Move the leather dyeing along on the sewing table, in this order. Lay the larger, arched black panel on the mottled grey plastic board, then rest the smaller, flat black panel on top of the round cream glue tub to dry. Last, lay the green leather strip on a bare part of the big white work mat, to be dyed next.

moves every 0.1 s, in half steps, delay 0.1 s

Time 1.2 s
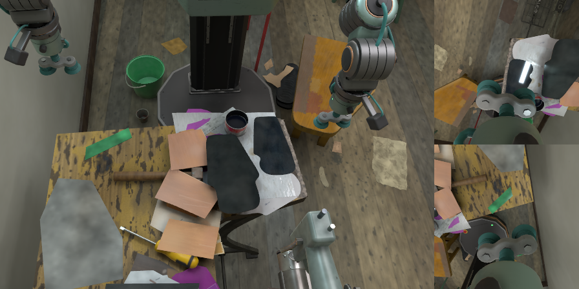C559 R427641378499600499400499492040e465567441 L568657359500600499400500492040e577577436

hold
R516506498
R539514492
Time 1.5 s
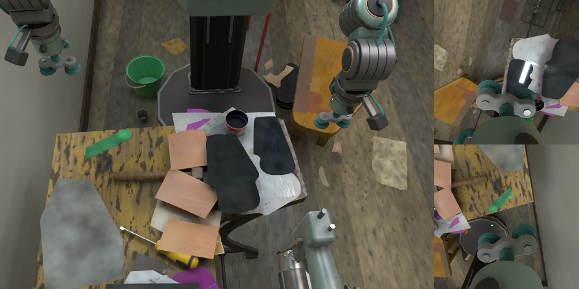C559 R427641377500600499400499492040e465567440 L568657359500600499400500492040e577577436

R565522485
R586530478
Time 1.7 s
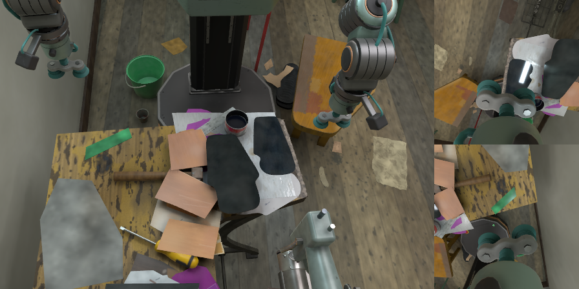C559 R432643376500600499400500492040e468567440 L568657359500600499400500492040e577577436

R598534476
R602536476
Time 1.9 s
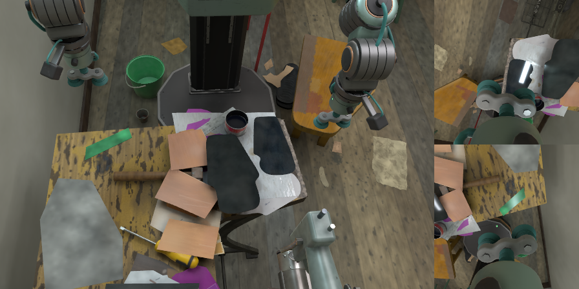C559 R442647374499600500400499492040e472568440 L568657359500600499400500492040e577577436

R601538478
R598538479501498498500
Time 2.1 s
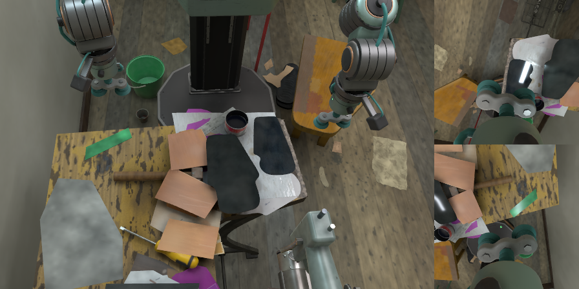C559 R454651371499600500400499492040e477570439 L568657359500600499400500492040e577577436

R596540478e521514490
R598544476e507508490
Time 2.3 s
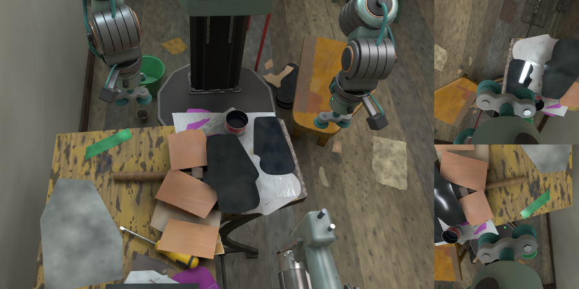C559 R464655369499600500400499491040e481572438 L568657359500600499400500492040e577577436

R594546478e497510486
R593550480e499516480
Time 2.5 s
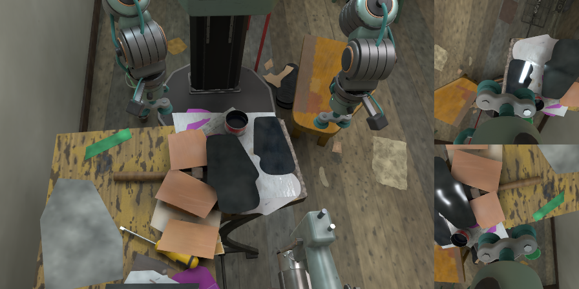C559 R473659367499600501400499491040e482573436 L568657359500600499400500492040e577577436

R593554480498498499500e504524472
R590556480e514532468
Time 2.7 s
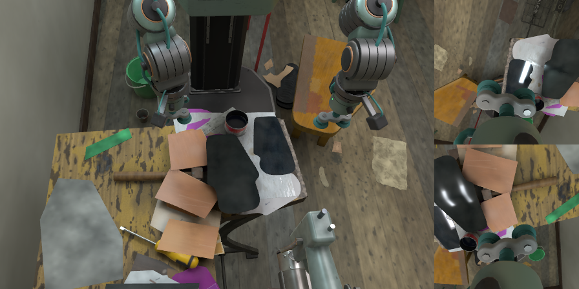C559 R485666364499600501400500491040e481575434 L568657359500600499400500492040e577577436

R588560479e519540464
R584564479e523546462
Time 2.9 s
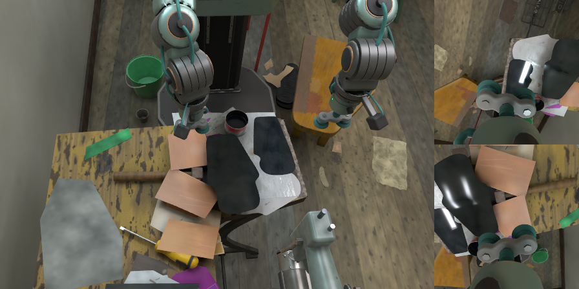C559 R495673361500600500400500490040e483579430 L568657359500600499400500492040e577577436

R580566481e521552461
R577570482e523558462
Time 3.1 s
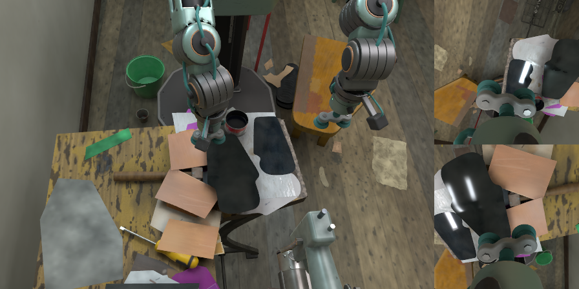C559 R504680359499600500400500490040e485584426 L568657359500600499400500492040e577577436

R568564485e522556467
R548550489e517544475
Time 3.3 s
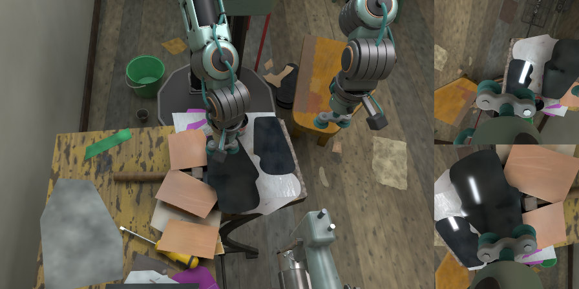C559 R513688357500600501400500490040e488590422 L568657359500600499400500492040e577578436

R528530494e508526484
R511512498
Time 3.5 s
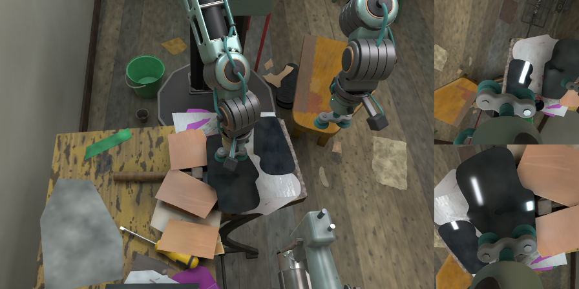C559 R517692356500600501400500490040e490596419 L568657359500600499400500492040e577578436

hold
hold
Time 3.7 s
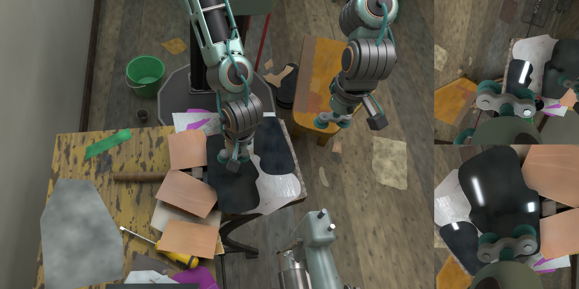C559 R518693356500600500400500490040e490597418 L568657359500600499400500492040e577577436

R500504500500500500460
R499524497
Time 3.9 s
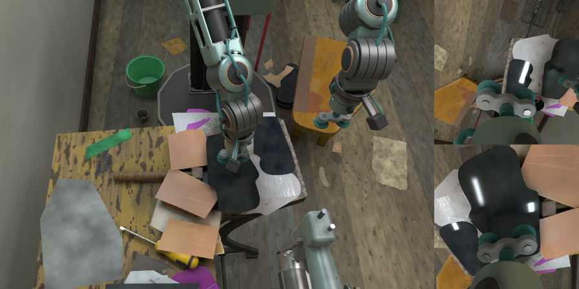C559 R518693356500600500400500490040e490597418 L568657359500600499400500492040e577577436

R498544496
R498556496
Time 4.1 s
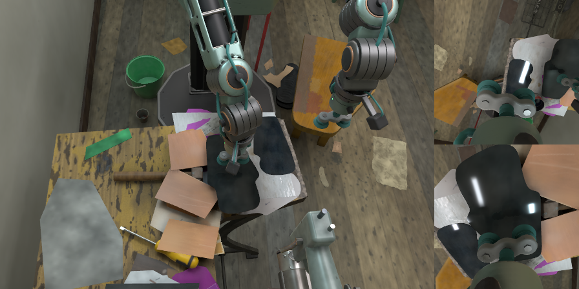C559 R518695356500600500400500490040e490598417 L568657359500600499400500492040e577577436

R498556499e496534481
R499544502e494526484
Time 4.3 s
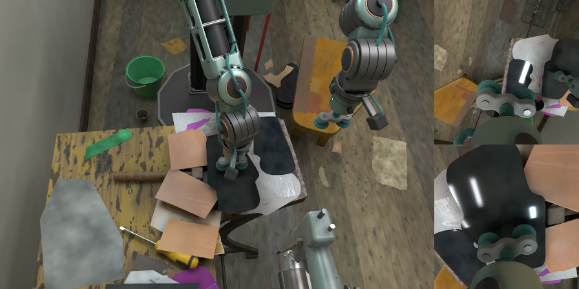C559 R518703355500600500400500490000e491602415 L568657359500600499400500492040e577577436

R499528502
R500512500
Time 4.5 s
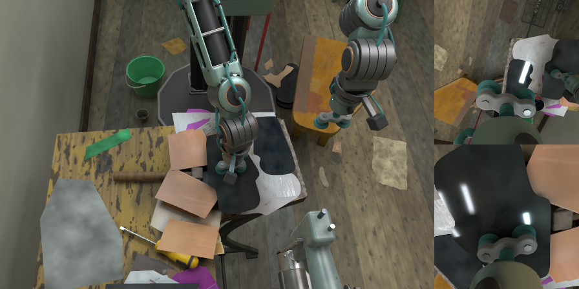C559 R518707355500600500400500490000e490605413 L568657359500600499400500492040e577578436

R501506503
R500492500
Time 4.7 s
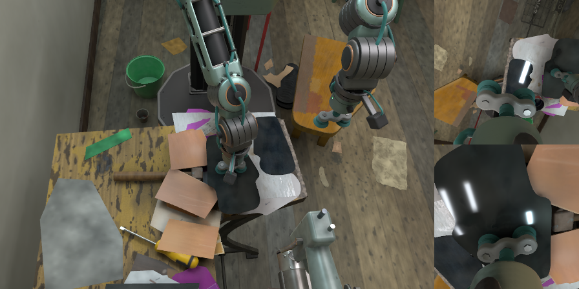C559 R518707355500600499400500490000e490606413 L568657359500600499400500492040e577577436

R500474500
R496444499
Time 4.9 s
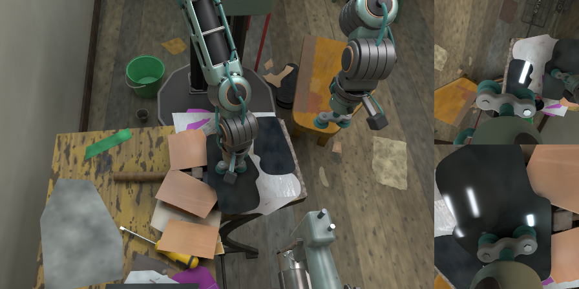C559 R518706355500600500400500490000e490605413 L568657359500600499400500492040e577577436

R489424498
R478434493
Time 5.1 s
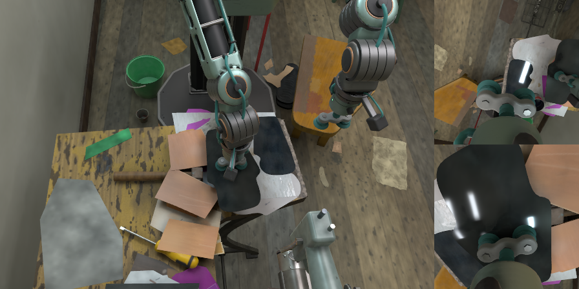C559 R517699355500600500400500490000e489602414 L568657359500600499400500492040e577577436

R472458488 L500500500
R481482490
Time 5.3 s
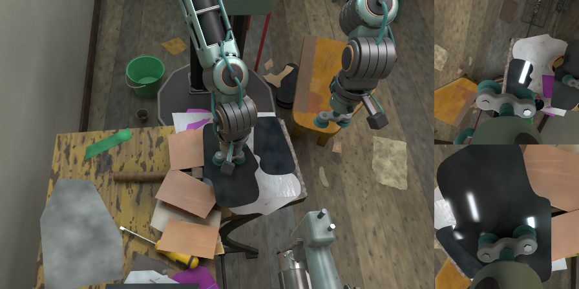C559 R515693355500600500400500490000e487597416 L568657359500600499400500492040e577577436

R492494494
hold
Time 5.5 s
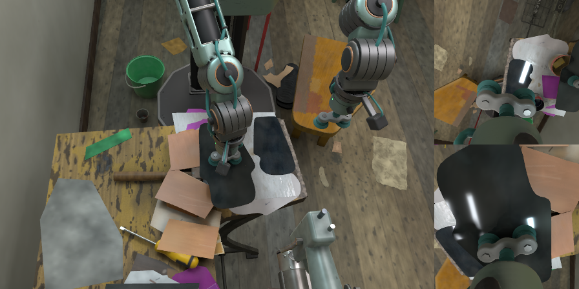C559 R513691353500600500400500490000e486596416 L568657359500600499400500492040e577577436

hold
R477500492 L497508505
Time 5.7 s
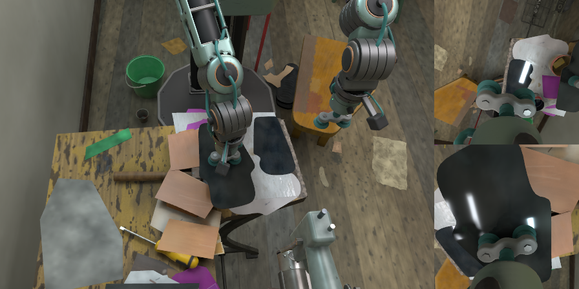C559 R513691353500600500400500490000e486596416 L568657359500600499400500492040e577577436

R448500480500498500500 L492518509
R422500470501496498500 L486526514
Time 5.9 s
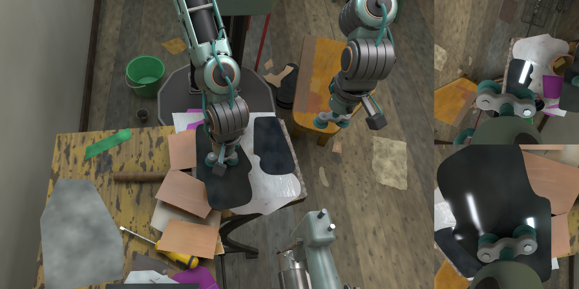C559 R509691352500600500401500490000e485596416 L568658360500600499400500492040e577577436

R403500465500494500500 L482534519
R396500462500494500500 L480540523
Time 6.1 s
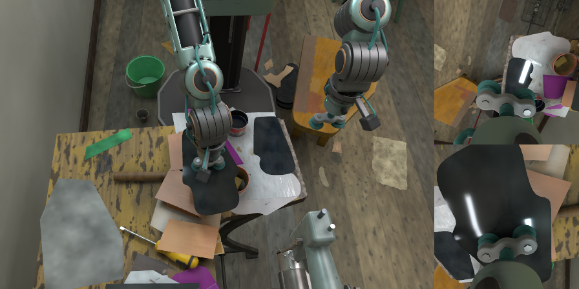C559 R500691348500600500401500488000e481596414 L566662361500600499400500492040e577577436

R398500461500494500500 L479546524
R398500461500492500500 L479550524
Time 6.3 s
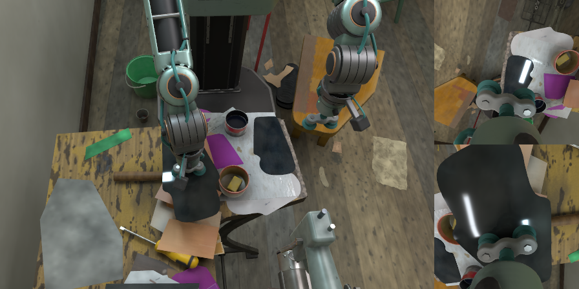C559 R489691344500600500401500486000e475597412 L564666364500600499400500492040e576577436

R398500461499492502500 L480550523500498500500
R396500462499492502500 L480550523
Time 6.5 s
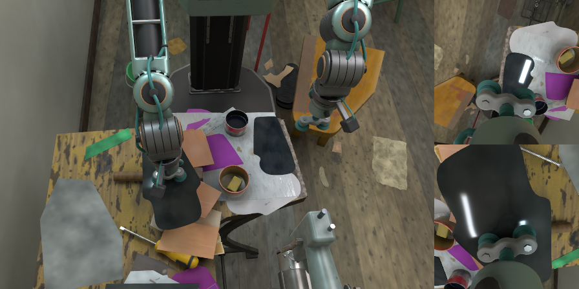C559 R477691340500600500402500482000e470598410 L562672366500600499400500492040e576578435

R397500463500492500500 L483550522
R398500461500492500500 L484550521502500501500
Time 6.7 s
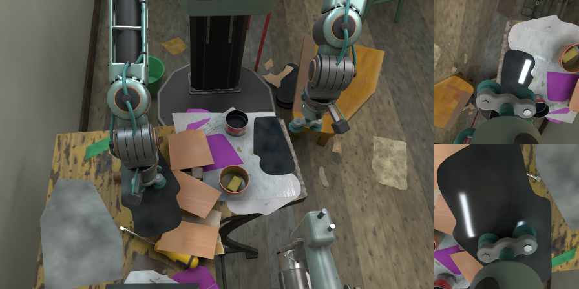C559 R466691336500600500402500479000e464601408 L560678369500600499400500491040e575579434

R398502461500492500500 L483552518
R397502460499494502500 L483554518
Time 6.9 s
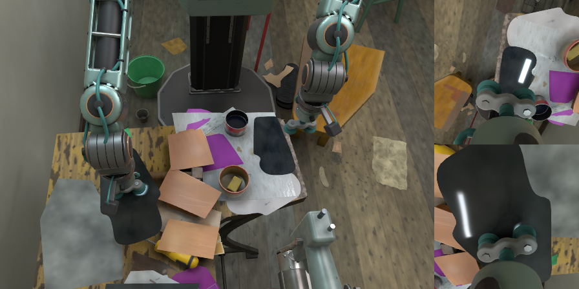C559 R455691331500600500403500476000e458604406 L558683371500600500400500491040e574581433

R398504461499494502500 L485554519500498500500
R402516464498494499500 L486552517
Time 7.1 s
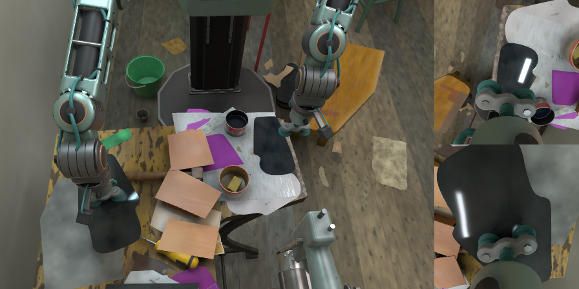C559 R444691327500600500404500474000e452609404 L556689373500600500400500491040e574583431

R408536465498494499500 L487552516
R430566475499496502500 L489548512
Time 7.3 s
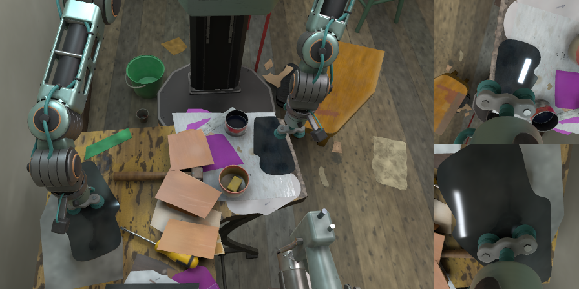C559 R433693323501600500404501471000e445617402 L555695375500600500400500490040e573585429

R453588483 L492542509
R479586491 L496530507
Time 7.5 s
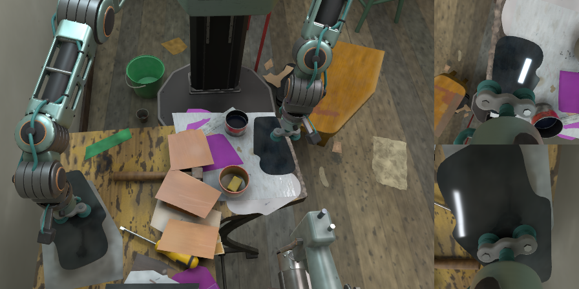C559 R426702321500600501405500470000e440628400 L553700376500600500400500490040e572588427

R494572498 L497520505
R500548500 L498510503
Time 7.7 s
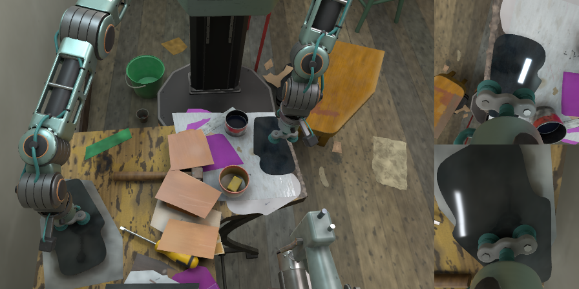C559 R424711320500600500405500470000e438638399 L553703376500600500400500490040e571590425

R502530501
R502514501
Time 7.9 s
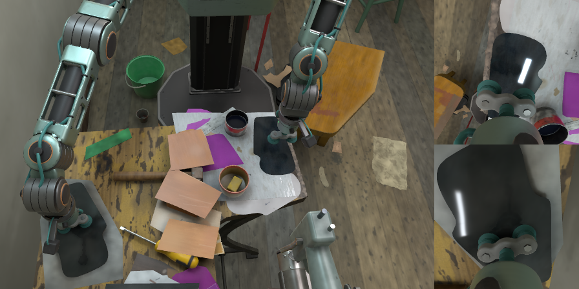C559 R424715320500600500405500470000e438643399 L553704377500600500400500490040e571591425

hold
hold
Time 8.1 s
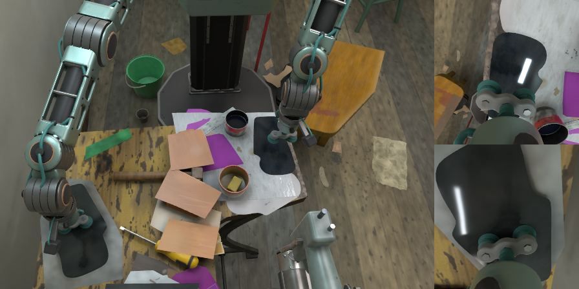C559 R424716320499600499405499470000e438644399 L553704377500600500400500490040e571591425

R504502501
R506500502
R509500501
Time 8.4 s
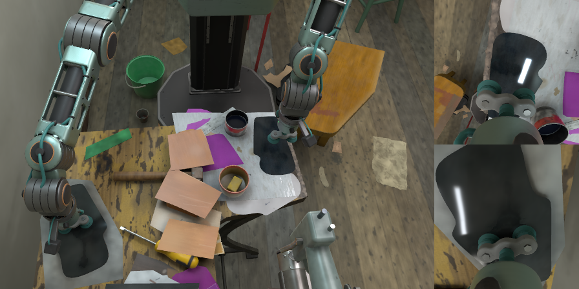C559 R424716320499600499405499470000e438644399 L553704377500600500400500490040e571591425

R509502501501498498530 L499504502500500500460
R506502502 L484520509
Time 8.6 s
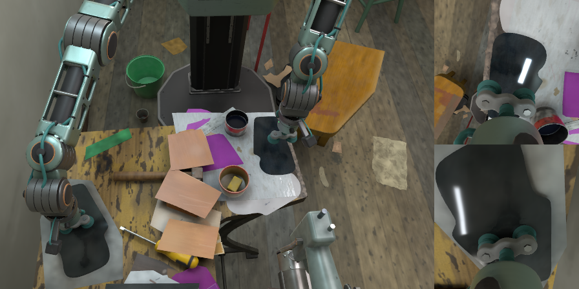C559 R425716320500600499405500470000e439643399 L553704377500600500400500490040e571591425

R503498502 L474540514500502500500
R500482500 L478556512500504500500
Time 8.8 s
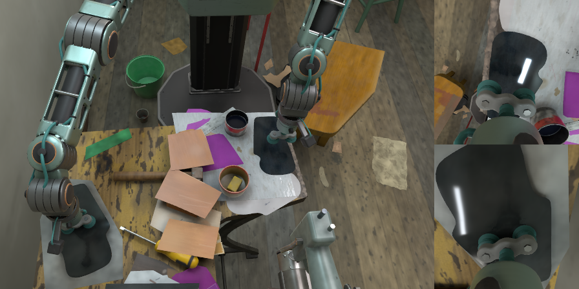C559 R426716320500600499405500469040e439643399 L552706378500600500400500490040e570592424

R501460503 L489560505
R506434521502498501500 L498548503
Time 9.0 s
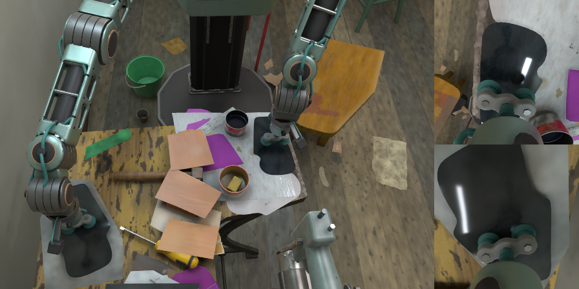C559 R426714320500600500405500469040e439641399 L549712379500600500400500492000e568595422

R508420542502494501500 L501530503
R512438573500490500500 L502512501
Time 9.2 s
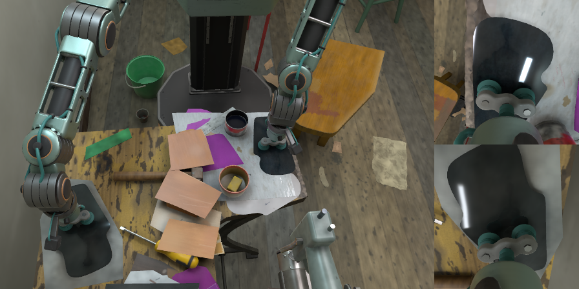C559 R426708322500600500405500469040e440632399 L548718379500600500400500492000e567600419

R514472598500488500500
R515490608502486501500 L500496500
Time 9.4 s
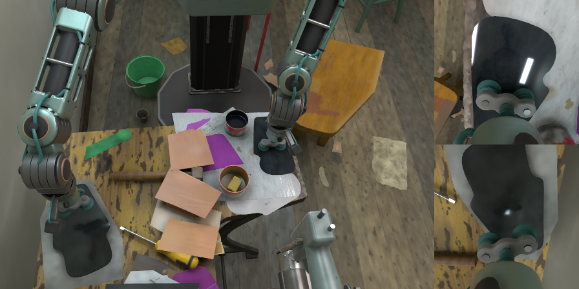C559 R427701329500600499406500465040e442616402 L548718379500600500400500492000e567600419

R514498610503486499500 L500482500
R514500613503484499500 L501458498
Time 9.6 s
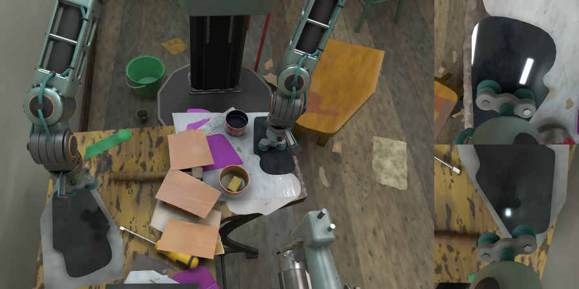C559 R429700341500600499408499461040e447604406 L548718379500600500400500492000e567600419

R513504614502484501500 L500440500
R514512613502486501500 L493428496
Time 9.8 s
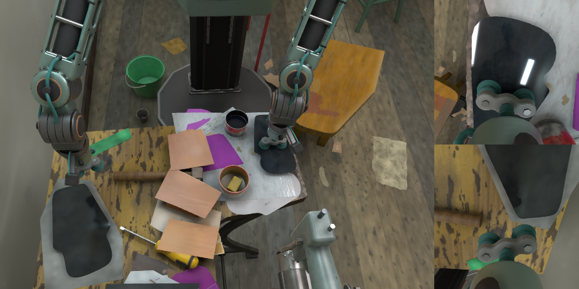C559 R430700353500600500410500456040e451596410 L548714379500600500400500492000e568597421

R514520605503488499500 L489430488
R510524583503490499500 L484448480
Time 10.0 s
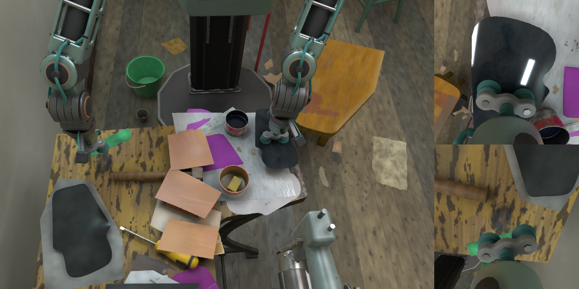C559 R431701366500600499413499451040e455591414 L548706379500600499400500492000e568592424

R507520558500494500500 L482470481
R503512531 L487488487
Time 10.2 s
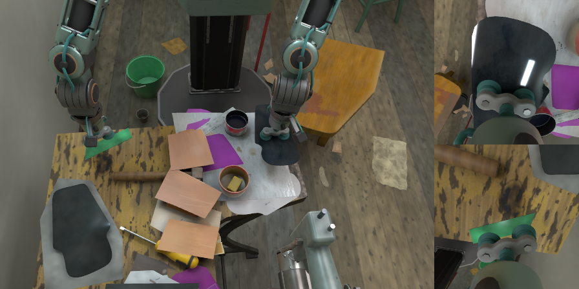C559 R433703375500600500415500448040e457588416 L546700377500600500400500492000e568589426

L496496495
R502500501
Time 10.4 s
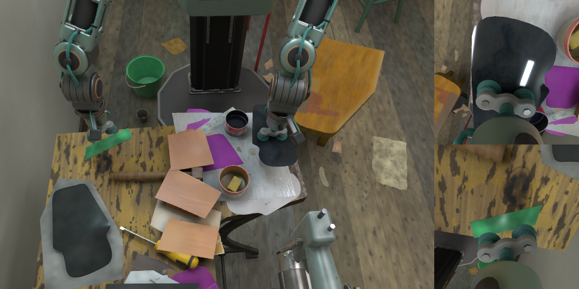C559 R433705379500600499415499447040e458588416 L545699375500600500400500492000e567589426

hold
hold
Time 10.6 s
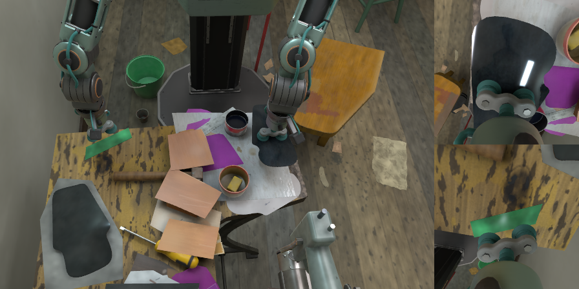C559 R433705379500600499415500447040e458588416 L545698375500600500400500492000e567589426

hold
R502524501500498500460 L487500484
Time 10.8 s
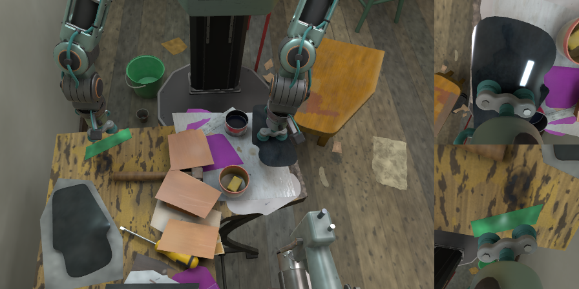C559 R433705379500600500415500447040e458588416 L545699375500600500400500492000e567589426

R503546502 L470500466
R503556502 L453502447
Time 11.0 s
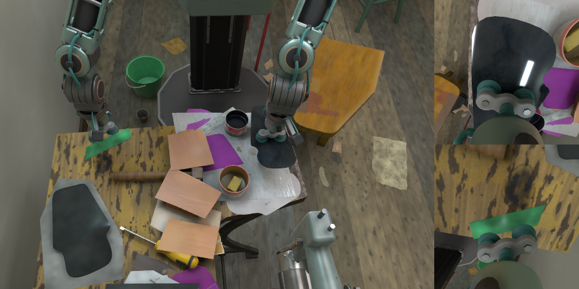C559 R434708380500600500416500446040e458589415 L543698373500600500400500492000e566590426

R502554501 L440502434
R500542500 L435502431
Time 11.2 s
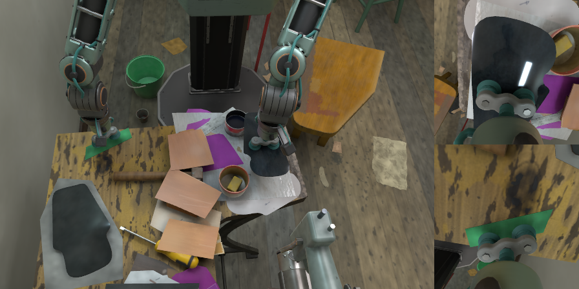C559 R434714379500600500416500446000e458593412 L537699367500600500400500492000e563594424

R500526500 L435502431
R502512501 L439510433
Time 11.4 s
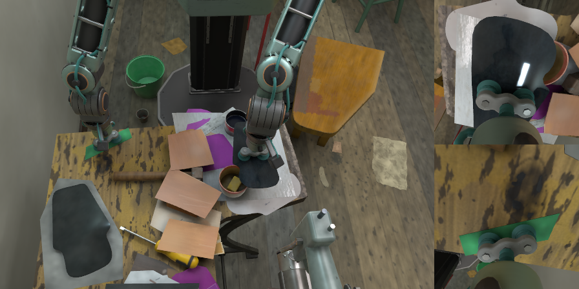C559 R434719379500600500416500446000e457597410 L530699359500600501400500492000e558600421

R502502501 L444520436
R500488500 L463534458
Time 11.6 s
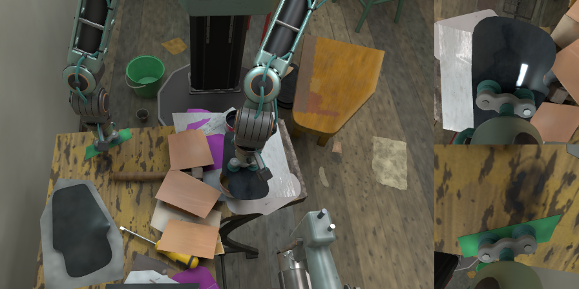C559 R434719380500600499416500446000e457598409 L523700352500600501400500492000e553608418

R501468498 L483542482
R506436499 L498534496
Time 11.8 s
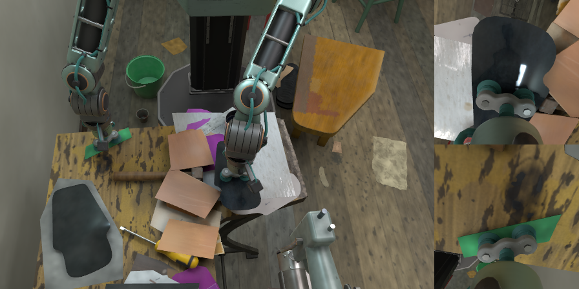C559 R434717379500600500416500446000e457597410 L520704348500600501400500492000e549617416

R511418498 L502522501
R521432494 L502512501
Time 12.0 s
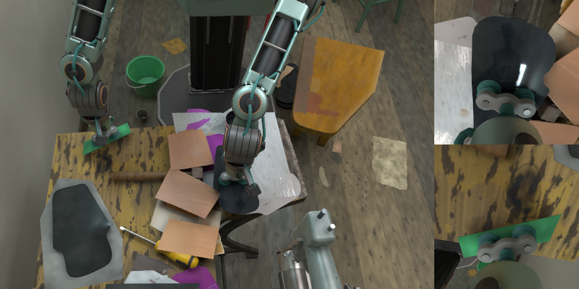C559 R434709379500600499416499446000e458592413 L520707348500600500400500492000e549620416

R528458490
R521480490
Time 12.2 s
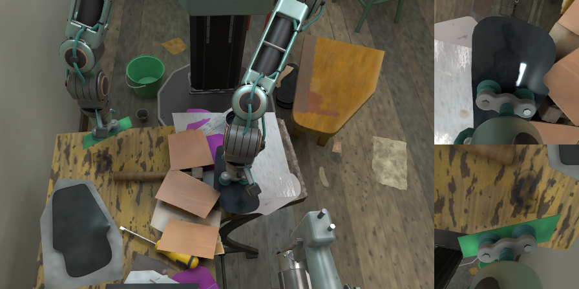C559 R437702379500600499416499446000e460587417 L520707348500600499400500492000e548621415

hold
hold
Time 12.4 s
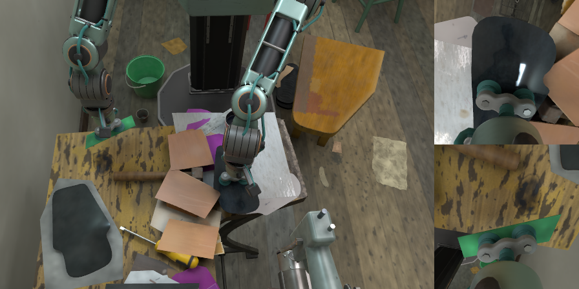C559 R439701378500600499416499446000e462585418 L520707348500600500400500492000e548621416

hold
hold
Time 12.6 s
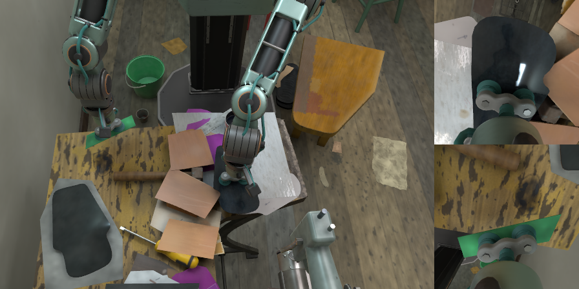C559 R439701378500600499416500446000e462585418 L520707348500600500400500492000e548621416

hold
R501502496
hold
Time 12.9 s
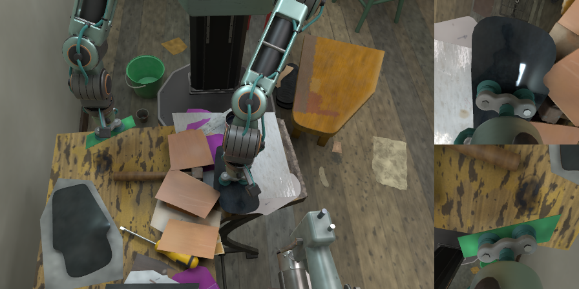C559 R439701378500600499416500446000e462585418 L520707348500600500400500492000e548621416

L500506500
hold
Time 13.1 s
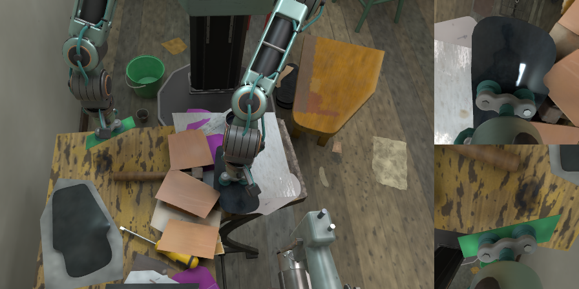C559 R439701378500600499416500446000e461585418 L520708348500600500400500492000e548621416

hold
L500506500500500500530
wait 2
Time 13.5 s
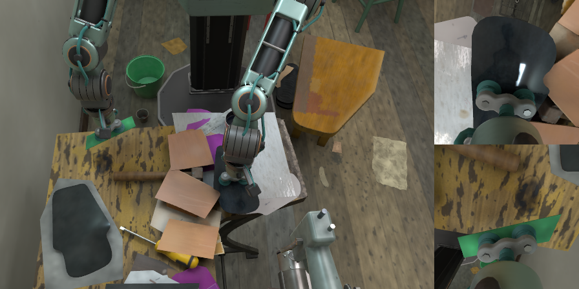C559 R439701378500600499416500446000e461585418 L520708348501600500400501492000e548621416

hold
hold
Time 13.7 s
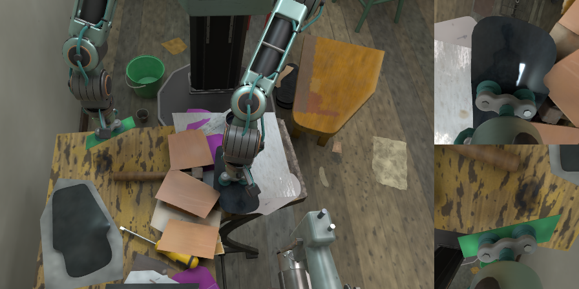C559 R439701377500600499416500446000e461585418 L520708348501600500400501492040e548621416

hold
Re487496501
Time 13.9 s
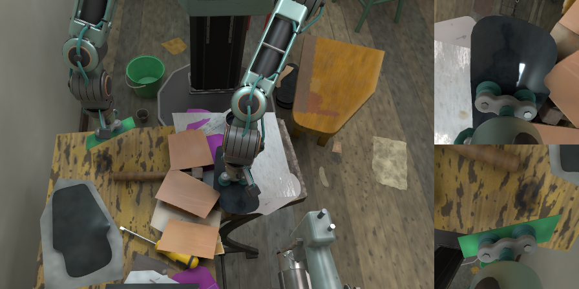C559 R439701377500600500416500446000e461585418 L520708348500600500400500492040e548621415

Re454488508
Re426486513
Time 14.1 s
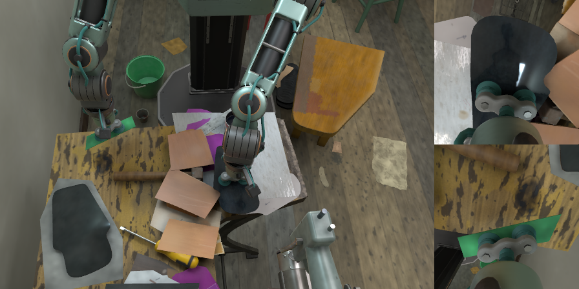C559 R439701377500600500416500446000e460585418 L520708348500600500400500492040e548621415

Re415490516
R500498500e414498515
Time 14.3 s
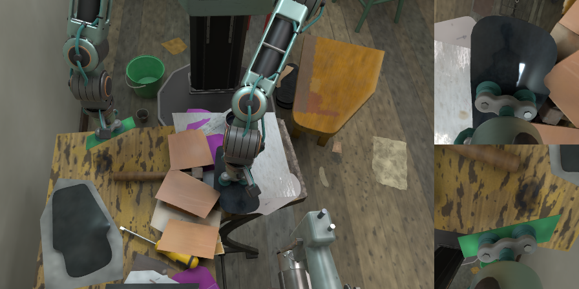C559 R439701377500600500416500446000e452583420 L520708348500600500400500492040e548621415

Re416506511
Re417514510
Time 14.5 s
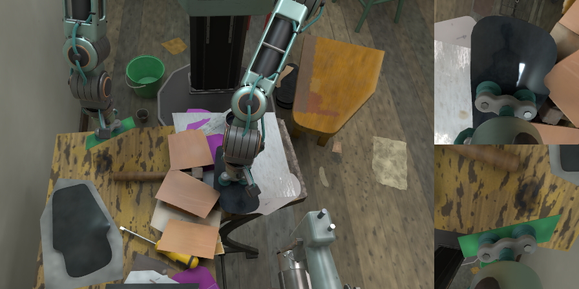C559 R439701378500600500416500446000e443583421 L520708348500600500400500492040e548621415

Re418522508
R501500498e421530507
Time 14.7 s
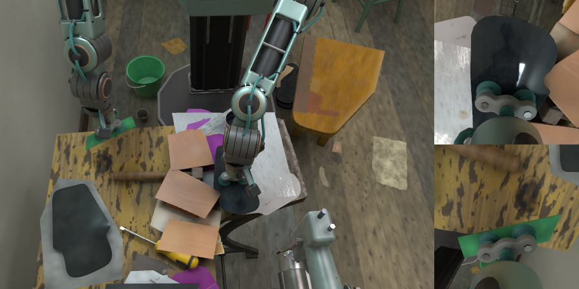C559 R439701378500600500416500446000e434584423 L520708348500600500400500492040e548621415

Re426538506
Re429544506
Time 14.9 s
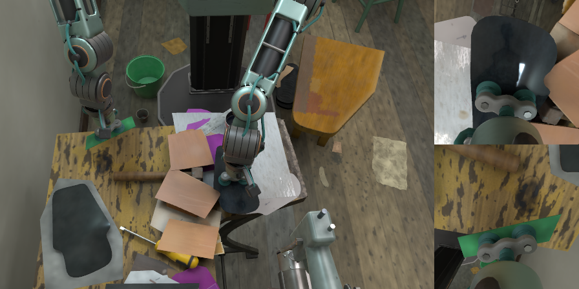C559 R439701377500600500416500446000e425587423 L520708348500600500400500492040e548621415

R500500500e433548503
Re437554501
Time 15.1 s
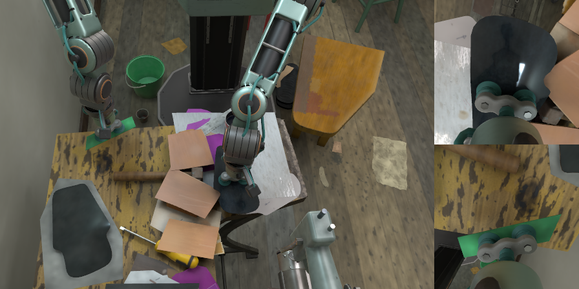C559 R439701377500600500416500446000e417592424 L520708348500600500400500492040e548621416

R498500499e444556501
Re450560500
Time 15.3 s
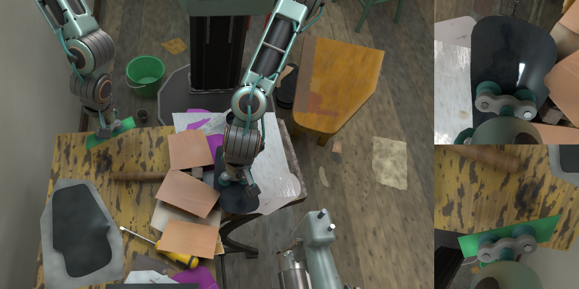C559 R439701377500600500416500446000e409598424 L520708348500600500400500492040e548621415

R500500500e455562499
R517494499500498500500e484538492 L500490500
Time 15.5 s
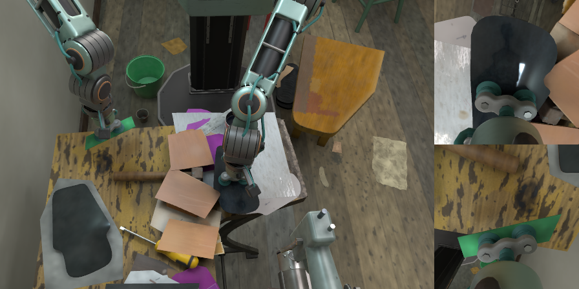C559 R439701377500600500416500446000e404604425 L520708348500600500400500492040e548621415

R543488497500494500500e517506482 L500472500
R573480495500486500500e545486472 L508446503
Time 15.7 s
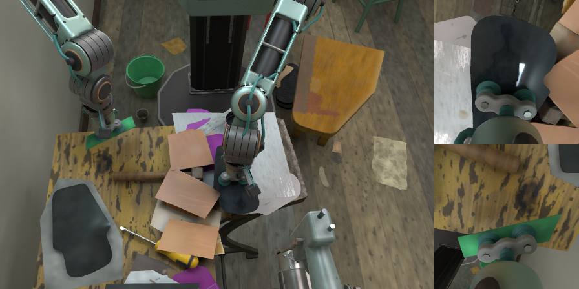C559 R440701377500600500416500446000e401609424 L520707348500600500400500492040e548621416

R594476495500480500500e561480466 L517424507
R604476495500476500500e572478464 L538422515
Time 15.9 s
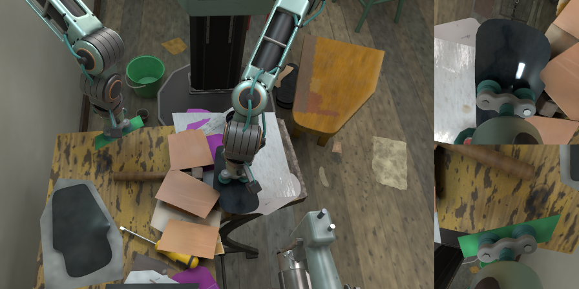C559 R448699377500600500419500442000e406608421 L520702348500600499400500492040e549616417

R608478493500472500500e578482463 L560434525502500501500e551422517
R609484491500470500500 L576452534
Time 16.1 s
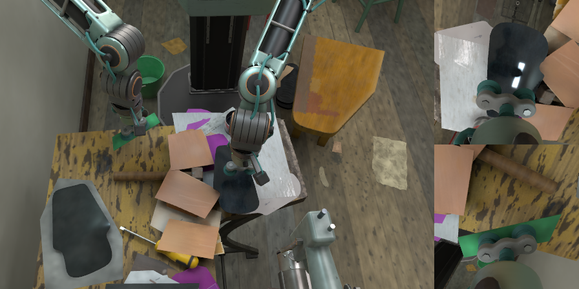C559 R459696376500600500424500434000e414605417 L524693350500600499400500492040e552608419

R609490491501468498500 L587466539
R608496493499466497500 L591476541
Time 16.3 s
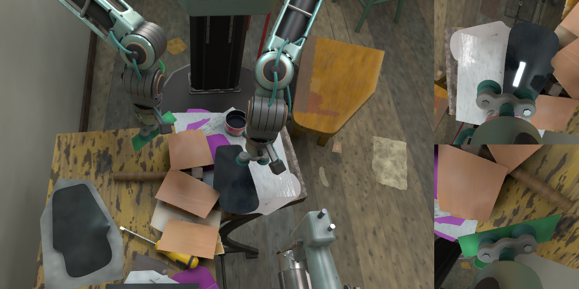C559 R471694375499600500432500426000e423603413 L532688353500600499400500492040e559600421

R608498493498464499500 L592476539
R608500493498464499500e594504478 L590476538
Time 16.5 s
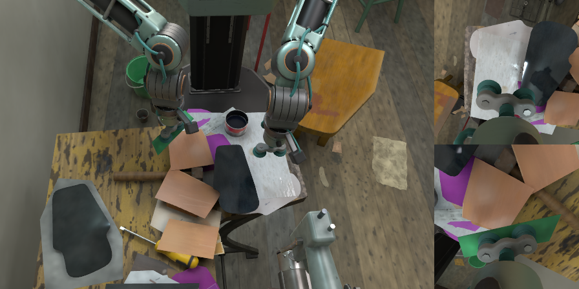C559 R483694374500600500442500418000e433602410 L542685358500600499400500492040e565593424

R608500493500466500500e593508483 L592476539
R608500493500466500500 L592476539
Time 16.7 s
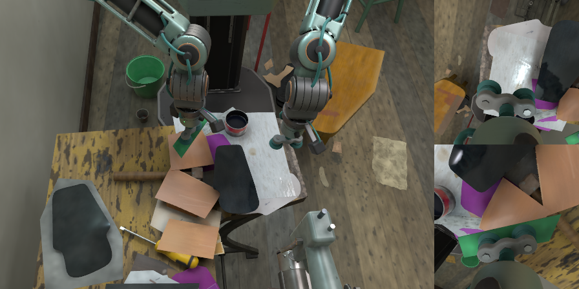C559 R495694373500600500454500411000e443602408 L551682362500600499400500492040e572587427

R611500492498466499500 L592474539
R610502494499468497500 L589476540
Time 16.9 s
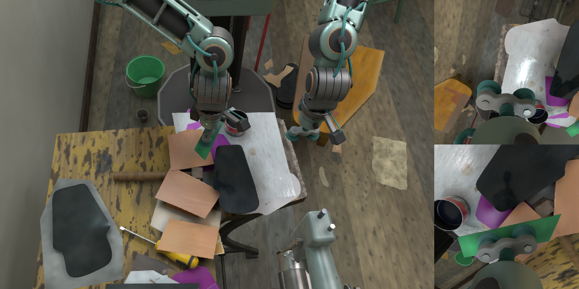C559 R507694372499600500466500406000e454603406 L561680366500600499400500492040e578582431

R608502493499470497500 L587476539
R604514492498474499500 L574480533
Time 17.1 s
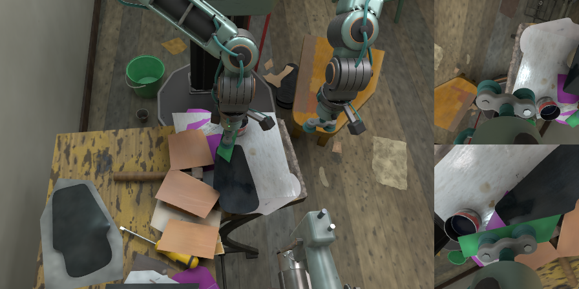C559 R519694372500600500478500402000e466604406 L571677370500600500400500492040e583578435

R598532493498476499500e596548504 L554486524
R578560494500482500500e578566499 L532492514
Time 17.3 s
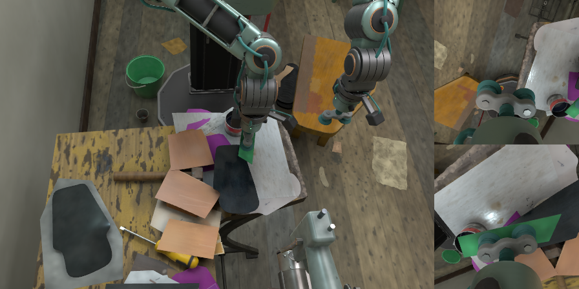C559 R530695371500600500488500401000e477606408 L580675374500600500400500492040e588575439

R549584494500490500500e555572496
R524588497498496499500
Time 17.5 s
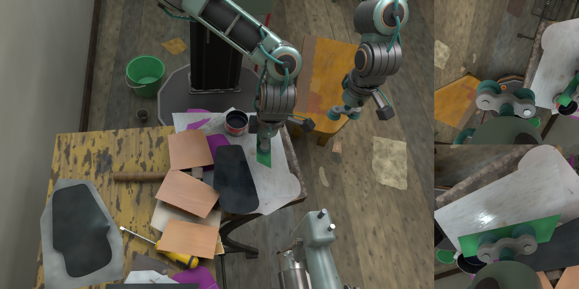C559 R540701370500600501496501400000e487614408 L584674376500600500400500492040e590574441

R506576499
R498556499
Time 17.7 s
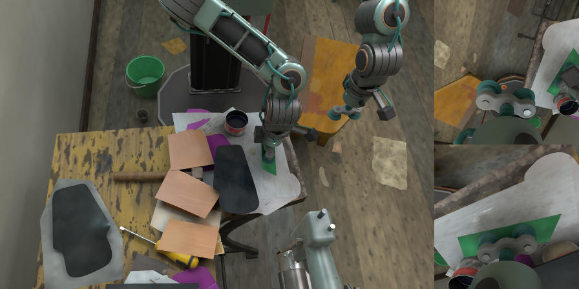C559 R543711370500600501498501400000e491621407 L584674376500600500400500492040e590574441

R497536501
R497520501
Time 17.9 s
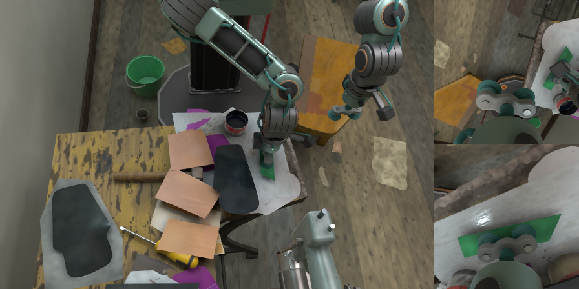C559 R543716370500600500498500400000e492625407 L584674376500600500400500492040e589574441

hold
hold
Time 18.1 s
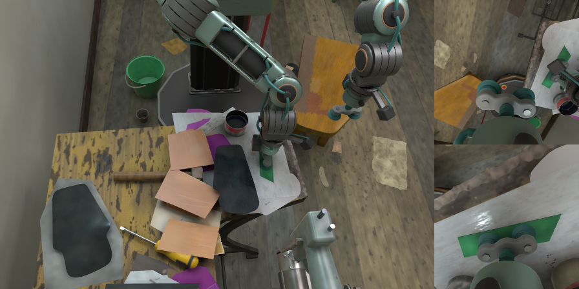C559 R543719370500600500498500400000e492626406 L584674376500600500400500492040e589574441

hold
hold
R498506499500500500530
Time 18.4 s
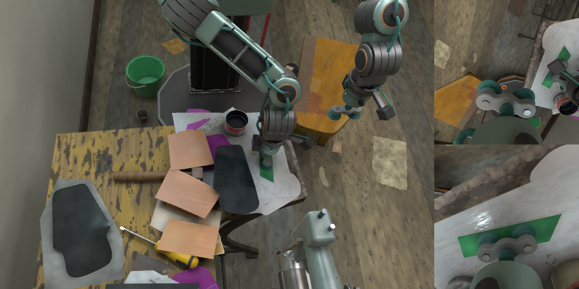C559 R543719370500600500498500400000e492626406 L584674376500600500400500492040e589574441

hold
hold
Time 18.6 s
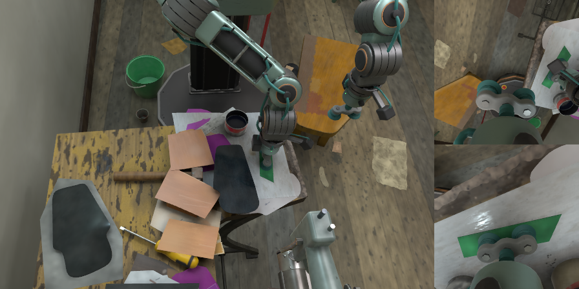C559 R543719370500600500498500400000e492626406 L584674376500600500400500492040e589574441

hold
R500502500
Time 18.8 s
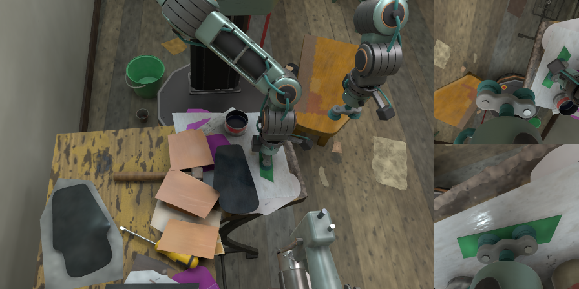C559 R543720370500600500498500400040e492627406 L584674376500600500400500492040e589574441

R500490500
R500476500
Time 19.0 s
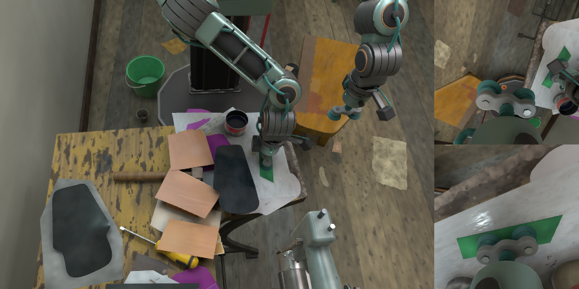C559 R543719370500600500498500400040e492627406 L584674376500600500400500492040e589574441

R497454501
R496432502
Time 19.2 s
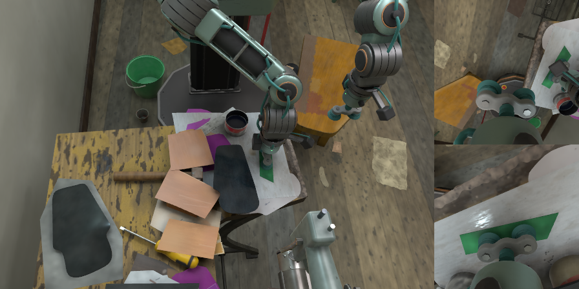C559 R543716370500600500498500400040e492625407 L584674376500600500400500492040e589574441

R492418504
R488412507
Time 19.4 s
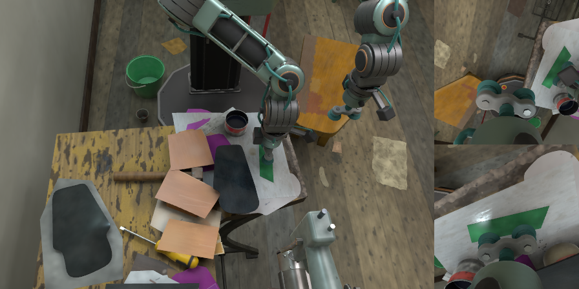C559 R543708370500600500498500400040e490620407 L584674376500600500400500492040e589574441

R482414509e472444510
R476418511e467448510
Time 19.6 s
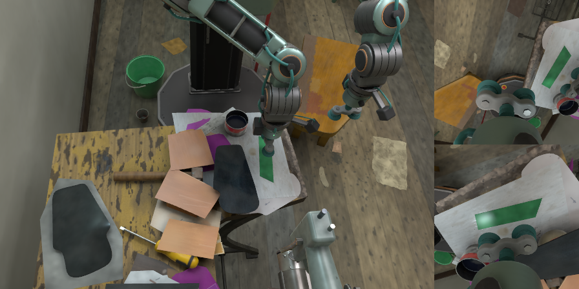C559 R541698371500600499498499400040e488613409 L584674376500600500400500492040e589574441

R477434509
R483452508
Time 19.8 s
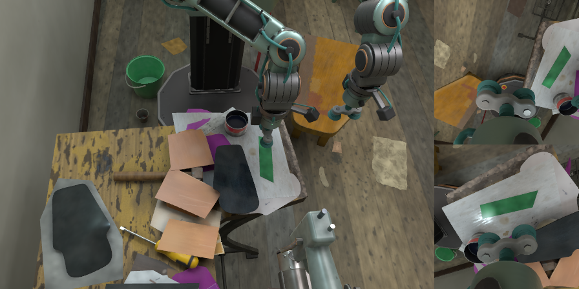C559 R538690372500600499498499400040e484607410 L584674376500600500400500492040e589574441

R489472505
hold
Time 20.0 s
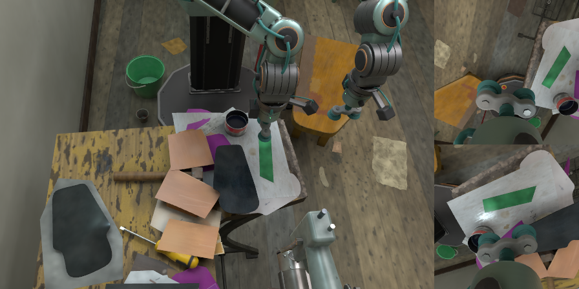C559 R537685373500600500498500400040e482603411 L584674376500600500400500492040e589574441

hold
R500500500
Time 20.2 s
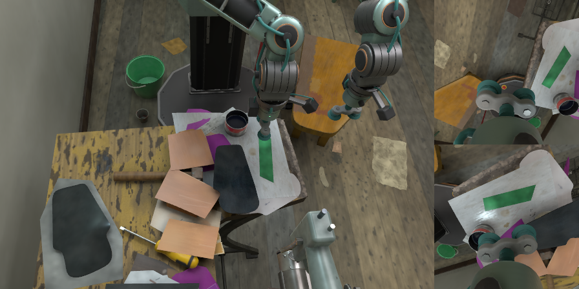C559 R537685373500600500498500400040e481602411 L584674376500600500400500492040e589574441

hold
hold
R499498504
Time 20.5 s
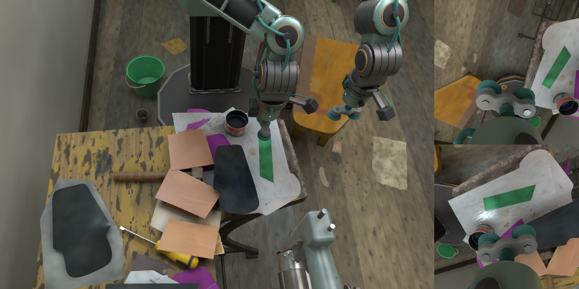C559 R537685373500600500498500400040e481602411 L584674376500600500400500492040e589574441

hold
hold
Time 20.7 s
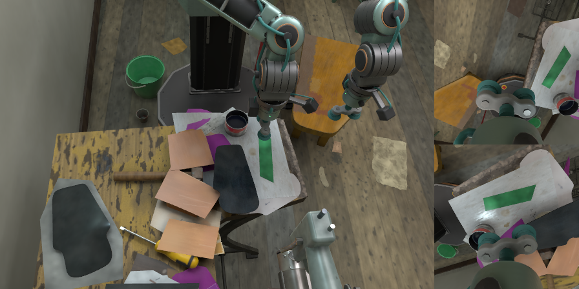C559 R537684373500600500498500400040e481602411 L584674376500600500400500492040e589574441

hold
hold
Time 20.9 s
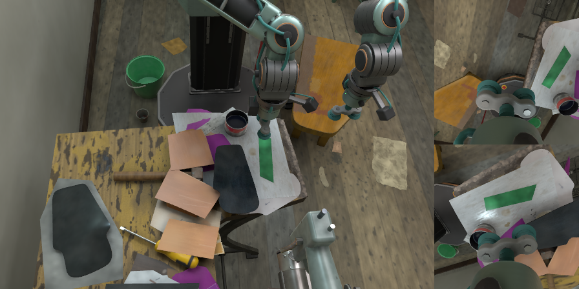C559 R537684373500600500498500400040e481602411 L584674376500600500400500492040e589574441

hold
hold
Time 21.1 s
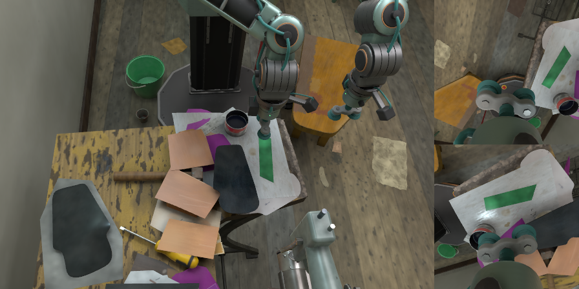C559 R537684373500600500498500400040e481602411 L584674376500600500400500492040e589574441

hold
hold
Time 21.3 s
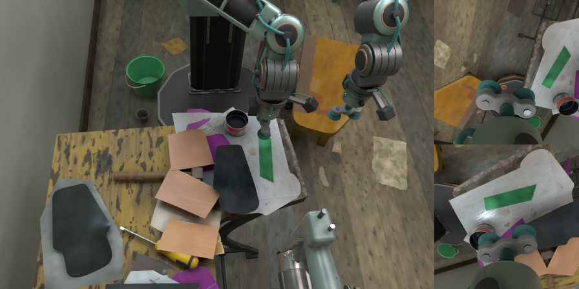C559 R537684373500600500498500400040e481602411 L584674376500600500400500492040e589574441

hold
hold
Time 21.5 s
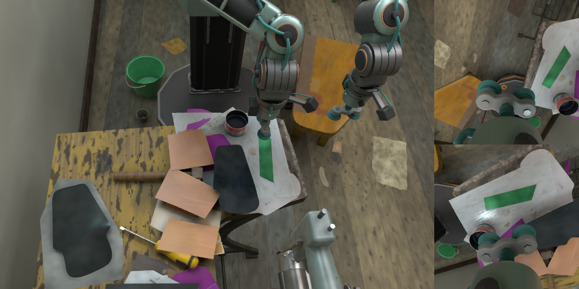C559 R537684373500600500498500400040e481602411 L584674376500600500400500492040e589574441

done
